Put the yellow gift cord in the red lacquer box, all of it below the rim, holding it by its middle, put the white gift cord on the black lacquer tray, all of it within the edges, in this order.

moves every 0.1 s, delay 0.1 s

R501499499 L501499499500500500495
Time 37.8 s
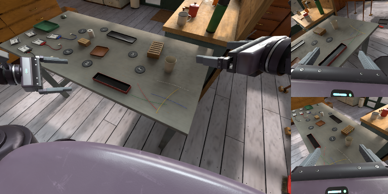C557 R550557322461549578588494547110e630558230 L424587327580543541528533410110e379533220

L507502499499499501500
R500500498 L518505500498498502486
L530509501496496503500
L540512502494494503491
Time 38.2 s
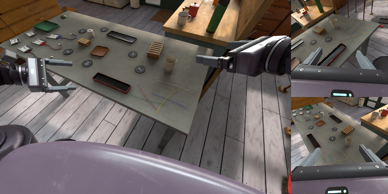C557 R550556322461549578588494547110e630558230 L430589328578546542530531410096e379533220

L547514503493493504500
L549515503493493505490e491509523
L549516503493493505500
R500499499 L549515503493493505491
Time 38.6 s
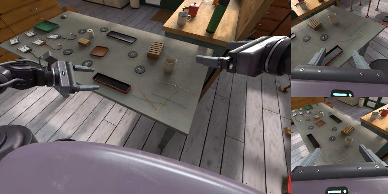C557 R550557322461549578588495547110e630558230 L450596330571555544537524410077e376535227

L549516502493493505500
L549516502493493504490
L549515502493493504500
L549515503493493505491
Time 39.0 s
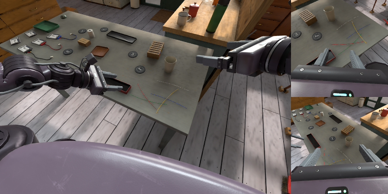C557 R550556322461549578588494547110e630558230 L472603332562565544545516412058e372542249

L549515503493493505500
L549515503493493505490e537536579
L550515502493493505500e551530576
L550515501493493505492
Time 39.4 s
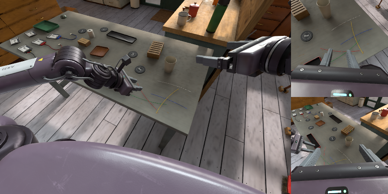C558 R550557322461549578588494547110e630558230 L494611333553574542554510416039e382558283

L550515501493493505500
L550515501494493505490
L548519501493494504500
L546522502493494504497e562506525
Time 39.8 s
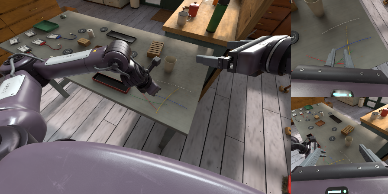C558 R550556322461549578588495547110e629557230 L516618335543582539562505421021e410567309

L537526503493493505500e554501518
L527529503493493504500
L517527503494494503500
L508522502496496502500
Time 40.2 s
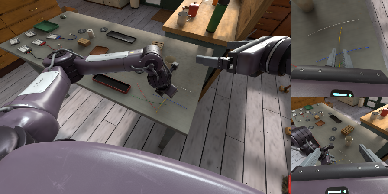C558 R550557322461549578588495547110e629557230 L531630337533588533569501428018e433569317

L502514501498498501500
hold
L499500500
L499499499500500500500
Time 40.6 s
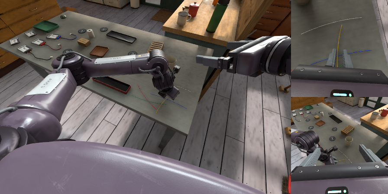C558 R550556322461549578588495547110e629557230 L533635337530590531571500430018e438572317

hold
hold
L499500500498500502500e505495502
L499501501495500504500e514487504
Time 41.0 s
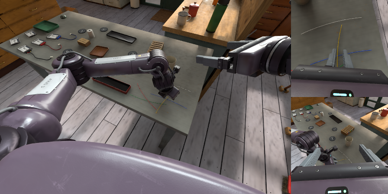C558 R550556322461549578588495547110e629557230 L533636337530590531572500430018e438572317

L500502501494499506500e517481506
L499503501493499507500e519481505
L499503501493500507500e520484503
L499503501493500506500e520484502
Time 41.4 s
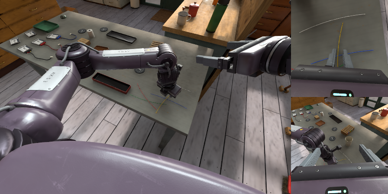C558 R550556322461549578588495547110e629557230 L533637338521595522572500431018e445565319

L499503501493499506500e520485501
L499503502493499506500e521486500
L499503501494500506500e522487499
L499503501494500507500e525487498
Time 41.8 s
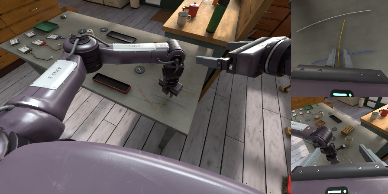C558 R550557322461549578588495547110e629558230 L533639339511599511573500431018e453558320

Re500503502 L499504501493500507500e526488496
L498504500493499506500e525489496
L498503500495499505500e522492496
L498504499
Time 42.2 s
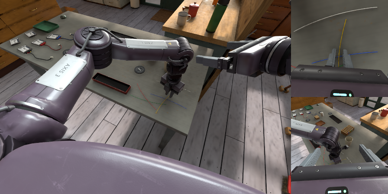C558 R550557321461549578588495547110e629558230 L533641340501600501573500432018e463552319

L499503499e506497499
L499503499e505494499
L499503499e504497499
L499504499e504499499
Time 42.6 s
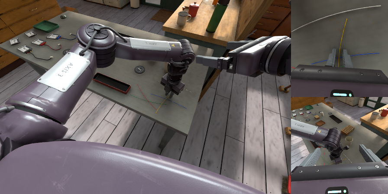C558 R550557321461549578588495547110e629558230 L533643339500600500573500432018e466550318

L499504499e504499499
L499503499e504498499
L499503499e504499499
L499499499e502503499
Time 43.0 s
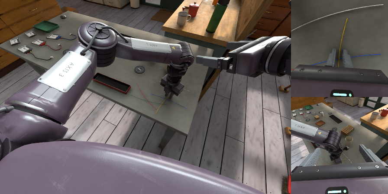C558 R550557322461549578588495547110e629557230 L533645340500600500573500432018e467549318

Le501504500
hold
hold
hold
hold
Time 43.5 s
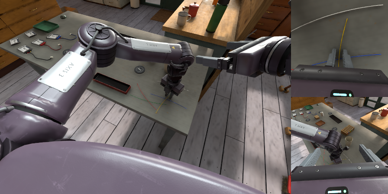C558 R550557321461549578588495547110e629557230 L533645340500600500573500432018e467550318

L499499499500500500497
hold
L499500499
hold
L498500499500500500497
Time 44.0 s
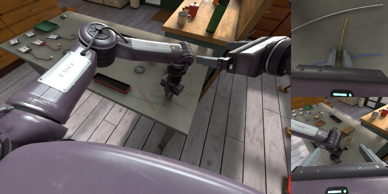C558 R550557321461549578588495547110e629557230 L533645339500600500573500432015e467550318

hold
L498500500500500500497
hold
L499500499500500500497
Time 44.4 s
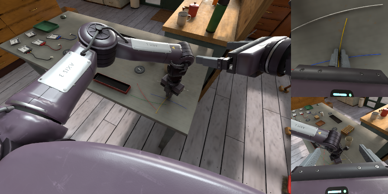C558 R550557322461549578588495547110e629557230 L533645340500600500573500432008e467550318

hold
hold
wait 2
L499495499
L499489500e502489499
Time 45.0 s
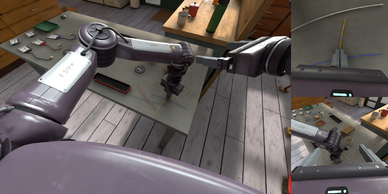C558 R550557322461549578588495547110e629557230 L533645340500600500573500432001e467550318

L499481500503500497500e492480501
L499474498507500494500e481479503
L498471499509500491500
L498472499510500490500
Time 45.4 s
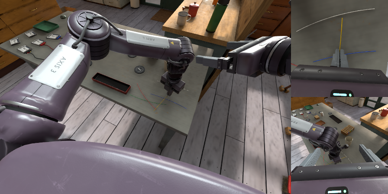C558 R550557321461549578588495547110e629557230 L533637339504600505573500432001e462542318

L499472499510500490500e469494503
L499472500511500490500
L499477500511500490500
L499482499511500490500
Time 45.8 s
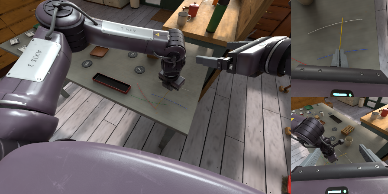C558 R550557322461549578588495547110e629557229 L533625340519596521573500432001e449538319

L499489499507500493500
hold
hold
hold
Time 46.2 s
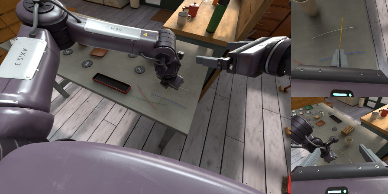C558 R550557322461549578588495547110e630557230 L533620340529591531573500432001e442537319

hold
L498499498
L497499498
hold
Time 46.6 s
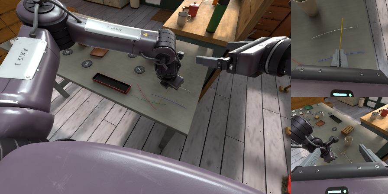C558 R550557322461549578588495547110e629557229 L533620339529591531573500432001e442537319

hold
L499499499
hold
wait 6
L492499501500497499500
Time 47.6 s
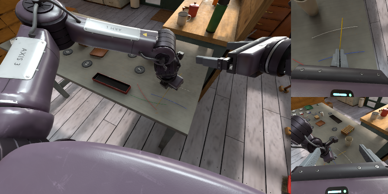C558 R550557322461549578588495547110e629557229 L533620339529591531573500432001e442537319

L485499504501492499500
L478499506501488500500
L473499507500485500500
L471498508500483500500
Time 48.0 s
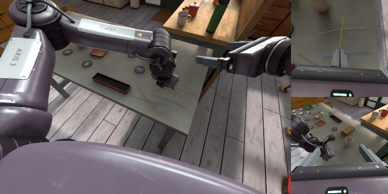C558 R550557322461549578588495547110e629557230 L526620341524590535582500443001e438537319

L469498508500482500500
L469499509500482500500
L469499508500482501500e491497498
L468499508500482501500e494487496
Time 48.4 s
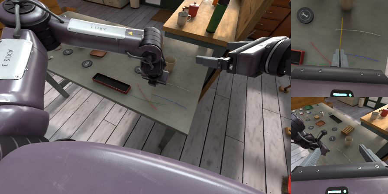C558 R550557322461549578588495547110e629557229 L513619346514590540594500467001e432537318

L469498508501482500500e494485495
L469498508501482500500e495485495
L469499508500482500500e495486495
L469499507500482500500e497487495
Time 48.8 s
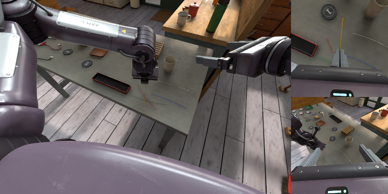C558 R550557322461549578588495547110e629558230 L499619350502590543600500495001e429531316

L468499507500482501500e496489495
L468498507500482500500e494495496
L469498507500482500500e493500498
L469498507500483500500e496495497
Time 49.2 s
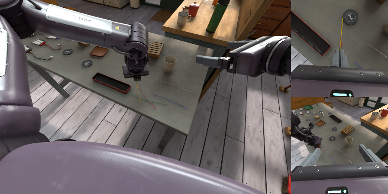C558 R550556322461549578588495547110e629557230 L485618353490590542597500522001e426526313

L468499507500483501500e497491496
L469498507500482500500e496496497
L470498506500482500500
L470499506501482500500e496500498
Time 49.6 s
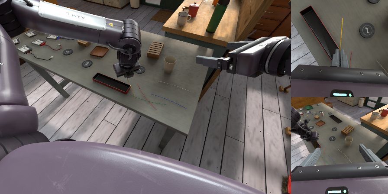C558 R550557322461549578588495547110e629557230 L472618356479590538588500548001e423524312

L469499506501482501500e499494497
L469498507500482500500e499494497
L470498506500482500500e496500499
L470498506500483500500e495504500
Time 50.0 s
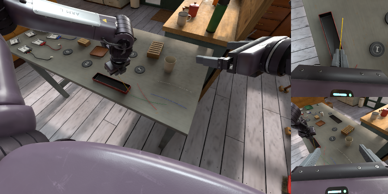C558 R550557322461549578588495547110e629557230 L458618360469590531571500571001e421522310

L471499505500483500500
L474499505500485500500
L478499504500487501500
L483499502501490501500e502501501
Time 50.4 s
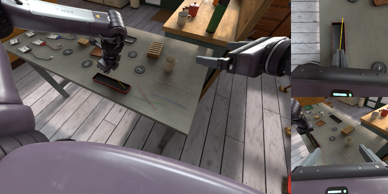C558 R550557322461549578588495547110e630557229 L446617362463590522552500586001e418524309

L488499501501493500500e503497500
L493498500500496500500
hold
hold
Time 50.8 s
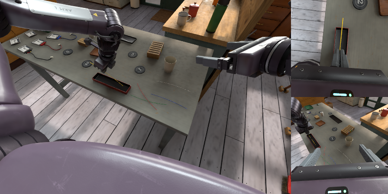C558 R550557322461549578588495547110e630557229 L442617363460590519543500590001e417523309

hold
hold
hold
L501499499
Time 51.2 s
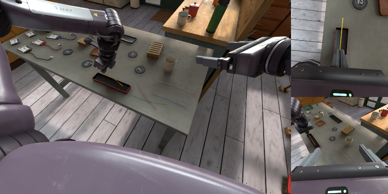C558 R550557322461549578588495547110e630557229 L442617363460590519543500590001e418523309

hold
hold
hold
L499506500498500494500
L498513500495500488500
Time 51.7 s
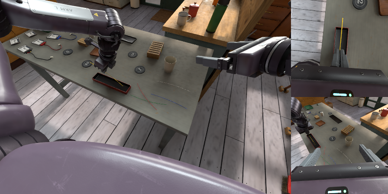C558 R550557322461549578588495547110e630557229 L442617363460590519543500590001e418523309

L496516500493500487500
L497516500494500487500
L498518500494500486500
L499518500494500486500
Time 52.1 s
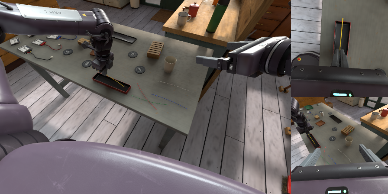C558 R550557322461549578588495547110e630557229 L442624363478597510543500590001e410528307

L499519500494501487500
L499520500494501488500e492520500
L499521499496500492500e496519502
L500521498e499516503
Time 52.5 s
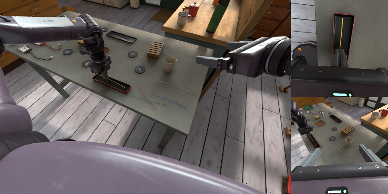C558 R550557322461549578588495547110e630557229 L441633364498600501544500590001e404535306

L501517499e501516504
L500514499
L500510499
L500506499
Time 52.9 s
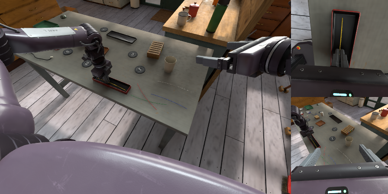C558 R550557322461549578588495547110e630557229 L441641364500600499544500590001e404542306

L500503499
hold
hold
hold
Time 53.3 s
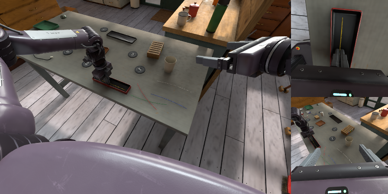C558 R550557322461549578588495547110e630557229 L441643364500600500544500590001e404543307

L500499499500500500507
hold
hold
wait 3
R500504502499499499493 L500496498
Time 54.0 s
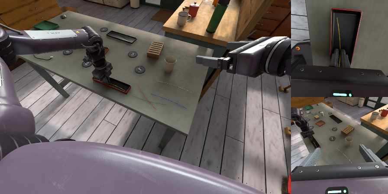C558 R550557322461549578588495547110e630557229 L441643364500600500544500590006e404543307

R499514507498497498500 L500492498
R498525514496494497480 L500486499501500500506
R498535519494491495500 L500479499
R497541523493490494472 L500476497503500500500
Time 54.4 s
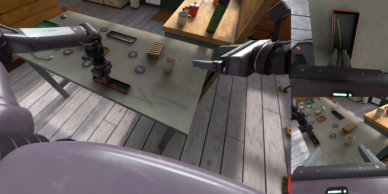C558 R550565327458554573584494554097e629560232 L441639364500600501544499590012e403541306

R497543524493489493500 L500475492507500501500
R496544524493489493486 L501473487511501501500
R497544523493490493500 L501471484514502500500
R497544523493490493486 L500470484514502500500
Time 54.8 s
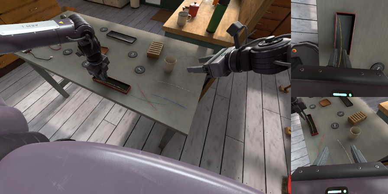C558 R548585338453566558573492568063e625566243 L441627360499599514545488589012e396539299

R498544524493489493500 L500470485514501501500e480499476
R499544525493489494488 L501473486512501501500
R498544525494490494500 L502477488510501500500
R498544524494491494488 L501482490508501500500
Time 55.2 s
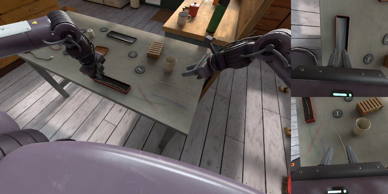C558 R547606349451577542559494580037e617570257 L442615354499594534547471583012e385539287

R497544522494491494500 L500486492507500500500
R497541518494491494493 L500490494504500500500
R497536513494491494500
R497529508495493495500
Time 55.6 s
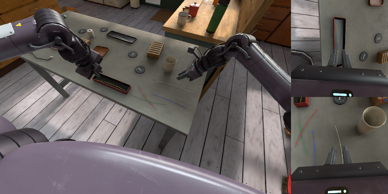C558 R546625359454585526546498589018e606571270 L442610351499591541547464580012e382542281

R497521504497495496500e482492517
R498512500498496497500e489490510
hold
hold
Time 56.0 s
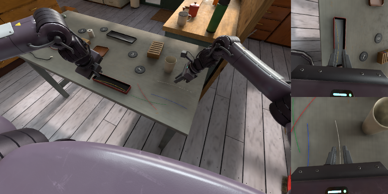C558 R544633361457588518539500592018e598567277 L442609351499591541547464581012e382542281

hold
L501499499
hold
hold
L501499498
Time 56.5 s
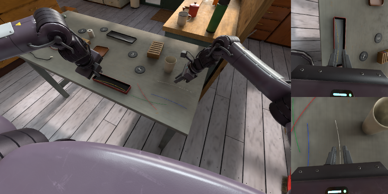C558 R544633361457588519539500592018e598567277 L442609351499591541547464581012e382541281

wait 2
L501499499
hold
R500500499500500499500
R500503498497500494500
R499507498495500488500e478483518
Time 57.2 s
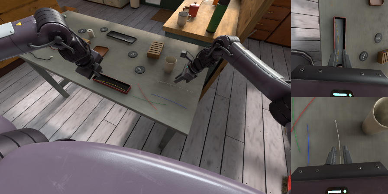C558 R544633361457588518539500592018e598567278 L442609351499591541547464581012e382541281

R498508499494500486500e472479519
R500508499494500485500e467480519
R500509498494500485500e462485518
R500510498494500485500e455488518
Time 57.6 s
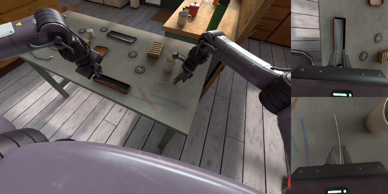C558 R544637360476596510539500592018e587559285 L442609351499591541547464581012e382541281

R501512497494501485500e450491517
R501510498495501487500e447496513
R500507498497500492500e461501507 Le503498501
R500506498e482502504
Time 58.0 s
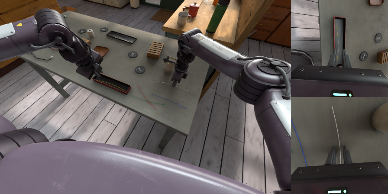C558 R544644360497600501540500592018e568556291 L442611351499591541547464581012e382541281

R502504498e493503502
R502501498e495501501
R501502497e495502501
hold
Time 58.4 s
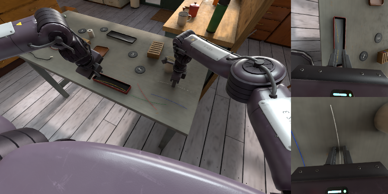C558 R544645361500600500540500592018e564555292 L442609351499591541547464581012e382541281

hold
R500500497500500500497
hold
R500500497500500500496
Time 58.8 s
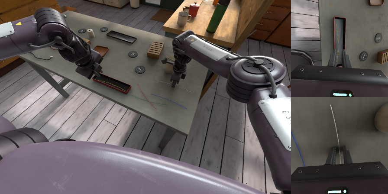C558 R544645361500600500540500592018e564555292 L442609351499591541547464580012e382541281

hold
R501500497500500500497
hold
R501500498500500500497
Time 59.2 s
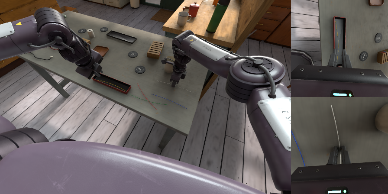C558 R543645361500600500540500592011e564555292 L442609351499591541547464580012e382541281

hold
R501500498500500500497
hold
hold
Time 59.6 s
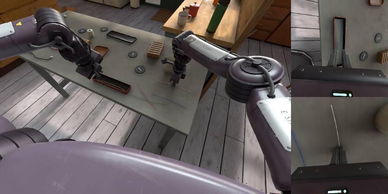C558 R544645361500600500540500592000e563555292 L442609351499591541547464581012e382541281

R501499497
R501494497
R501487497501500501500e505489501
R501478497503500505500e521483498
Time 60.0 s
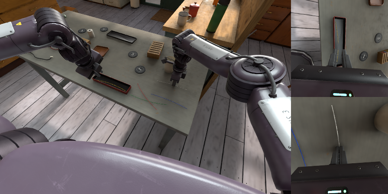C558 R544643360500600500540500592000e564555292 L442610351499591541547464581012e382541281

R502471497504500509500e533484494 Le501501502
R502469497505500512500
R500468498506500514500
R500466499506500515500
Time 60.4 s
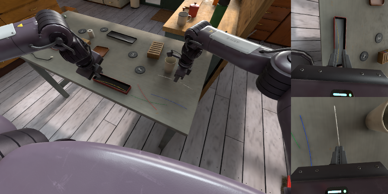C558 R544631360486599507540499592000e579548289 L442610351499591541547464581012e382542281

R500469498506500515500
R500475499506500515500
R501482499506500514500
R501490498504500509500
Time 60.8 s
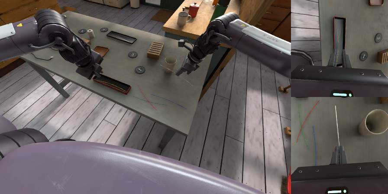C558 R544620361464592516540500592000e595547281 L442610351499591541547464580012e382542281

R500497498501500503500
R499499499
hold
hold
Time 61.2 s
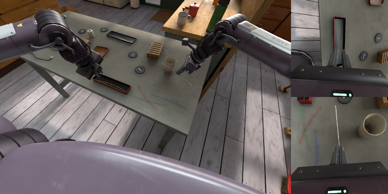C558 R543618360460590517540500592000e599548279 L442610351499591541547464581012e382542281

hold
R502499497
R502499497
hold
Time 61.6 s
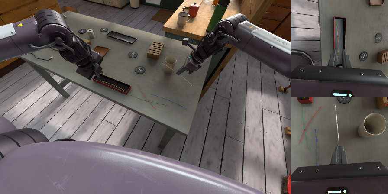C558 R544618360460590517540500592000e599548278 L442610351499591541547464581012e382542281

R501499498
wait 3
B502504501
B508513504
B514523508
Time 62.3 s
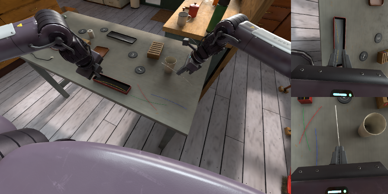C558 R544618360459590518540500592000e599548279 L442610351499591541547464580012e381542282

L497502502500500500500 B520533511
L496502502 B525541514
B528548516
B530552518
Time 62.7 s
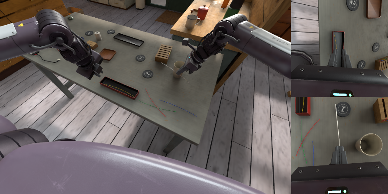C558 R543618361459590517540500592000e599548279 L442610352499591541547464580012e381541282

B532554518
B532554518
B530552518
B528548517
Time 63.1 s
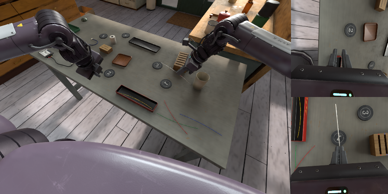C558 R544618360460590517540500592000e600548278 L442610351499591541547464580012e382541281

B525542514
B521534511
B515525508
B509515506
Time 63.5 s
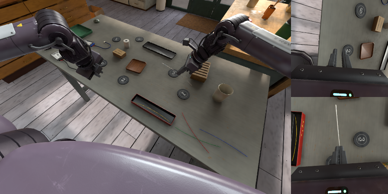C558 R544618359460590517540500592000e601548277 L443610351499591541547464580012e383541281

B504506503
B505506502
B511513504
B519523508
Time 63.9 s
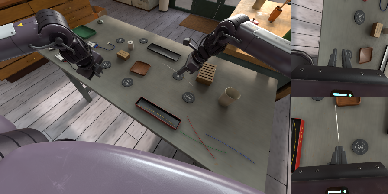C558 R544618360459590518540500592000e600548278 L442610351499591542547464580012e382541282

B526532512
B532540515
B536545517
B538547517
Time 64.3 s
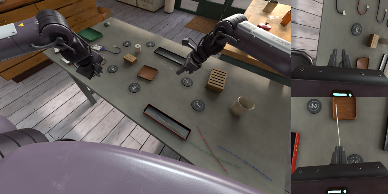C558 R543618361459590517540500592000e599548279 L442610352499591541547464580012e382541282

B539548518
B539548518
B538547517
B534543516
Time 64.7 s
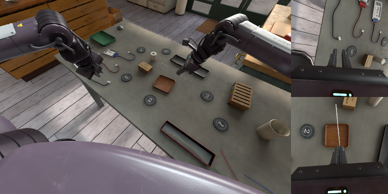C558 R544618360460590517540500592000e600548278 L442610351499591541547464580012e382542281

B530537514
B524529511
B517521507
B509512504
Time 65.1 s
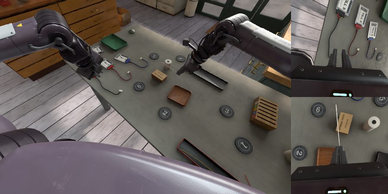C558 R544618359460590517540500592000e601548277 L442610350499591541547464580012e383541280

hold
hold
hold
hold
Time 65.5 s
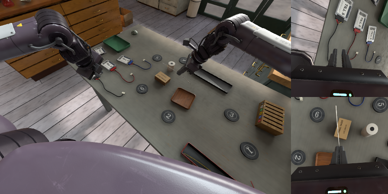C558 R544618359460590518540500592000e601548278 L442610351499591542547464580012e382541281

hold
hold
hold
hold
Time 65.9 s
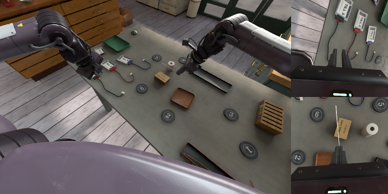C558 R544618360460590517540500592000e600548278 L442610351499591541547464580012e382541281

hold
hold
R502499499
R510499501501502500500
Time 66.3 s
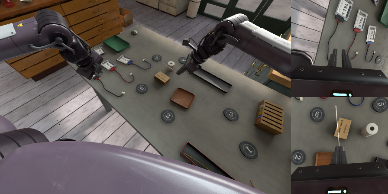C558 R544618360460590517540500592000e600548278 L442610351499591541547464580012e382541282

R521498503502505499500
R532497505504508498500
R541495507505510498500
R546495509505511498500
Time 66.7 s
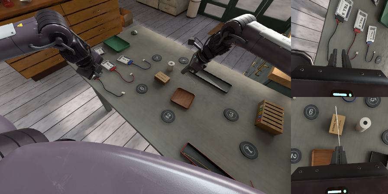C558 R552617362463590523546496589000e604548275 L442610351499591541547464580012e382541281

R548495510505511498500
R549495509505511498500
R549495509506511498500
R548496509506511498500
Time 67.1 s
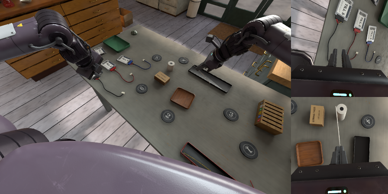C558 R573615367470589536560488579000e610548269 L442610351499591541547464580012e382541281

R546496509505511498500
R540496507504510498500
R534496506504508498500
R527497504503506498500
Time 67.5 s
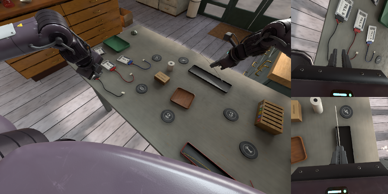C558 R593614371479586546572481567000e614548264 L442610351499591541547464580012e382542282

R519497502502505499500
R509498501
R503499500
hold
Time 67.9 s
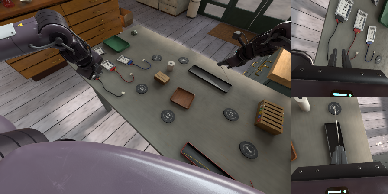C558 R602613373484585550576478561000e615548263 L442610351499591541547464580012e382541282

hold
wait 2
R499499498
R498499499
hold
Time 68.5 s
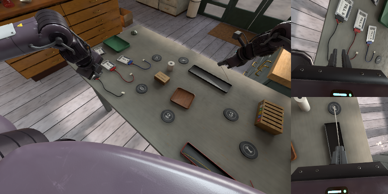C558 R602613373484585550576478561000e615548263 L442610351499591541547464580012e382541281

hold
R500499498
hold
R500504499499500497500
R500513500495501491500
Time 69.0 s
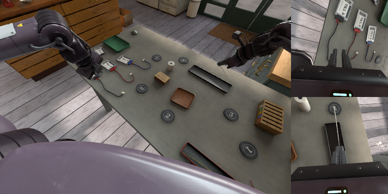C558 R602613373485585550576477561000e615548263 L442610351499591541547464580012e382541282

R500520501492501487500
R500522502491501486500
R500523501491501486500
R500525500491501485500
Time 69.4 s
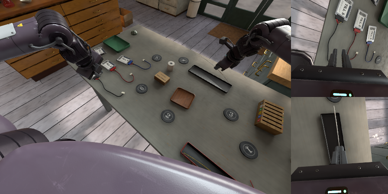C558 R602622374502592540572471563000e608548271 L442610351499591541547464580012e382541281

R501527500492501485500
R500528500492501486500
R500526498493501489500
R500521498
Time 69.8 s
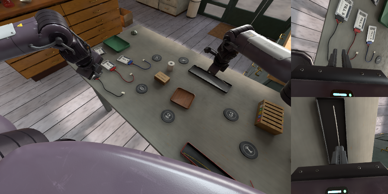C558 R602635375523594527566465567000e593551283 L442610351499591541547464580012e382541281

R501516498
R501511497
R500507497
hold
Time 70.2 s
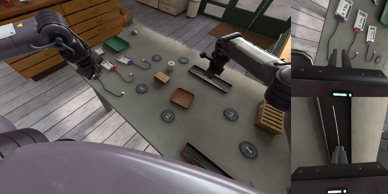C558 R602642375525593526565464567000e588556285 L442610351499591541547464580012e382541281

R500500498
hold
hold
hold
hold
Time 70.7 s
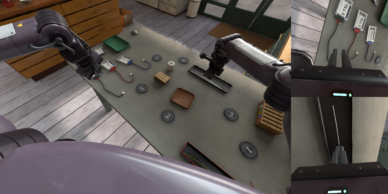C558 R602642375525593526565464567000e588556285 L442610351499591541547464580012e382542281

hold
R501499497
hold
hold
hold
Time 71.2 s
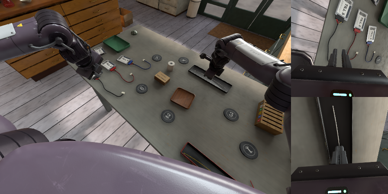C558 R602642375525593526565464567000e588556285 L442610351499591541547464580012e382542281

R500499498500500500508
hold
hold
hold
hold
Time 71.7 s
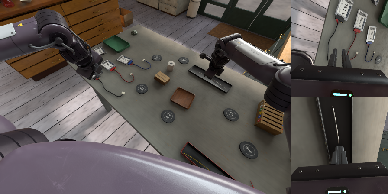C558 R602642375525593526565464567005e588556285 L442610351499591541547464580012e382541281

hold
R501496498
R501492498
R500486498500500500507
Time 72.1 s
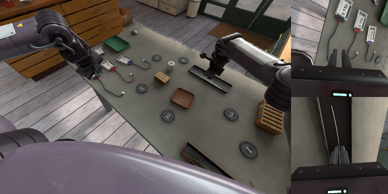C558 R602641375525593526565464567006e588556285 L442610351499591541547464580012e382541281

R500480497
R500474493502500501500
R498470487505500503500
R497468482507500505500
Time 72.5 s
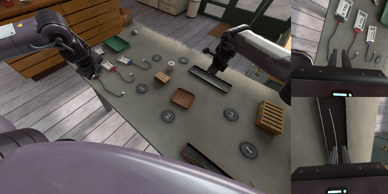C558 R602631373524593528565463566013e592551283 L442610351499591541547464580012e382541281

R496465481508500506500
R495466482508500505500
R495471484507500505500
R497477487505500504500
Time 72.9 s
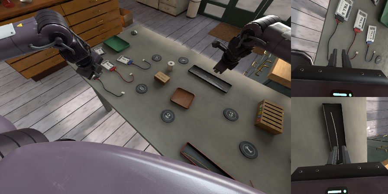C558 R599617366517590539568460562013e609544270 L442610351499591541547464580012e382542282

R498481491504501503500
R499488494
R499495496501500501500
hold
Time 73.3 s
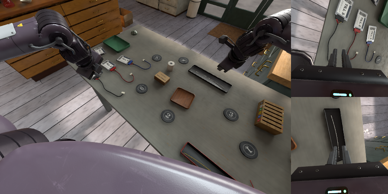C558 R599610363514589544570460559013e615542263 L442610351499591541547464580012e382541282

hold
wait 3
R500500500
hold
hold
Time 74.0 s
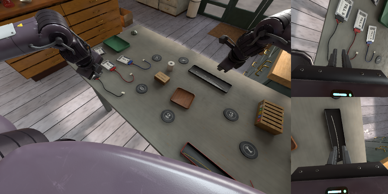C558 R599610363514589544570460559013e615542263 L442610351499591541547464580012e382541282

hold
hold
hold
hold
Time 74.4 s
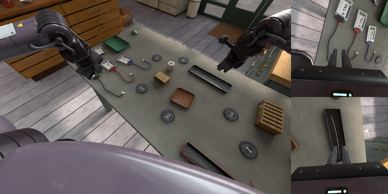C558 R598610363514589544570460559013e615542263 L442610351499591541547464580012e382541282

hold
hold
hold
hold
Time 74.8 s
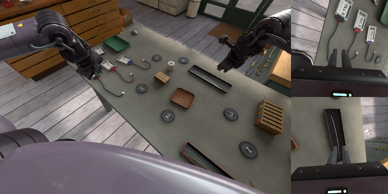C558 R598610363514589544570460559013e615542263 L442610351499591541547464580012e382541282

done
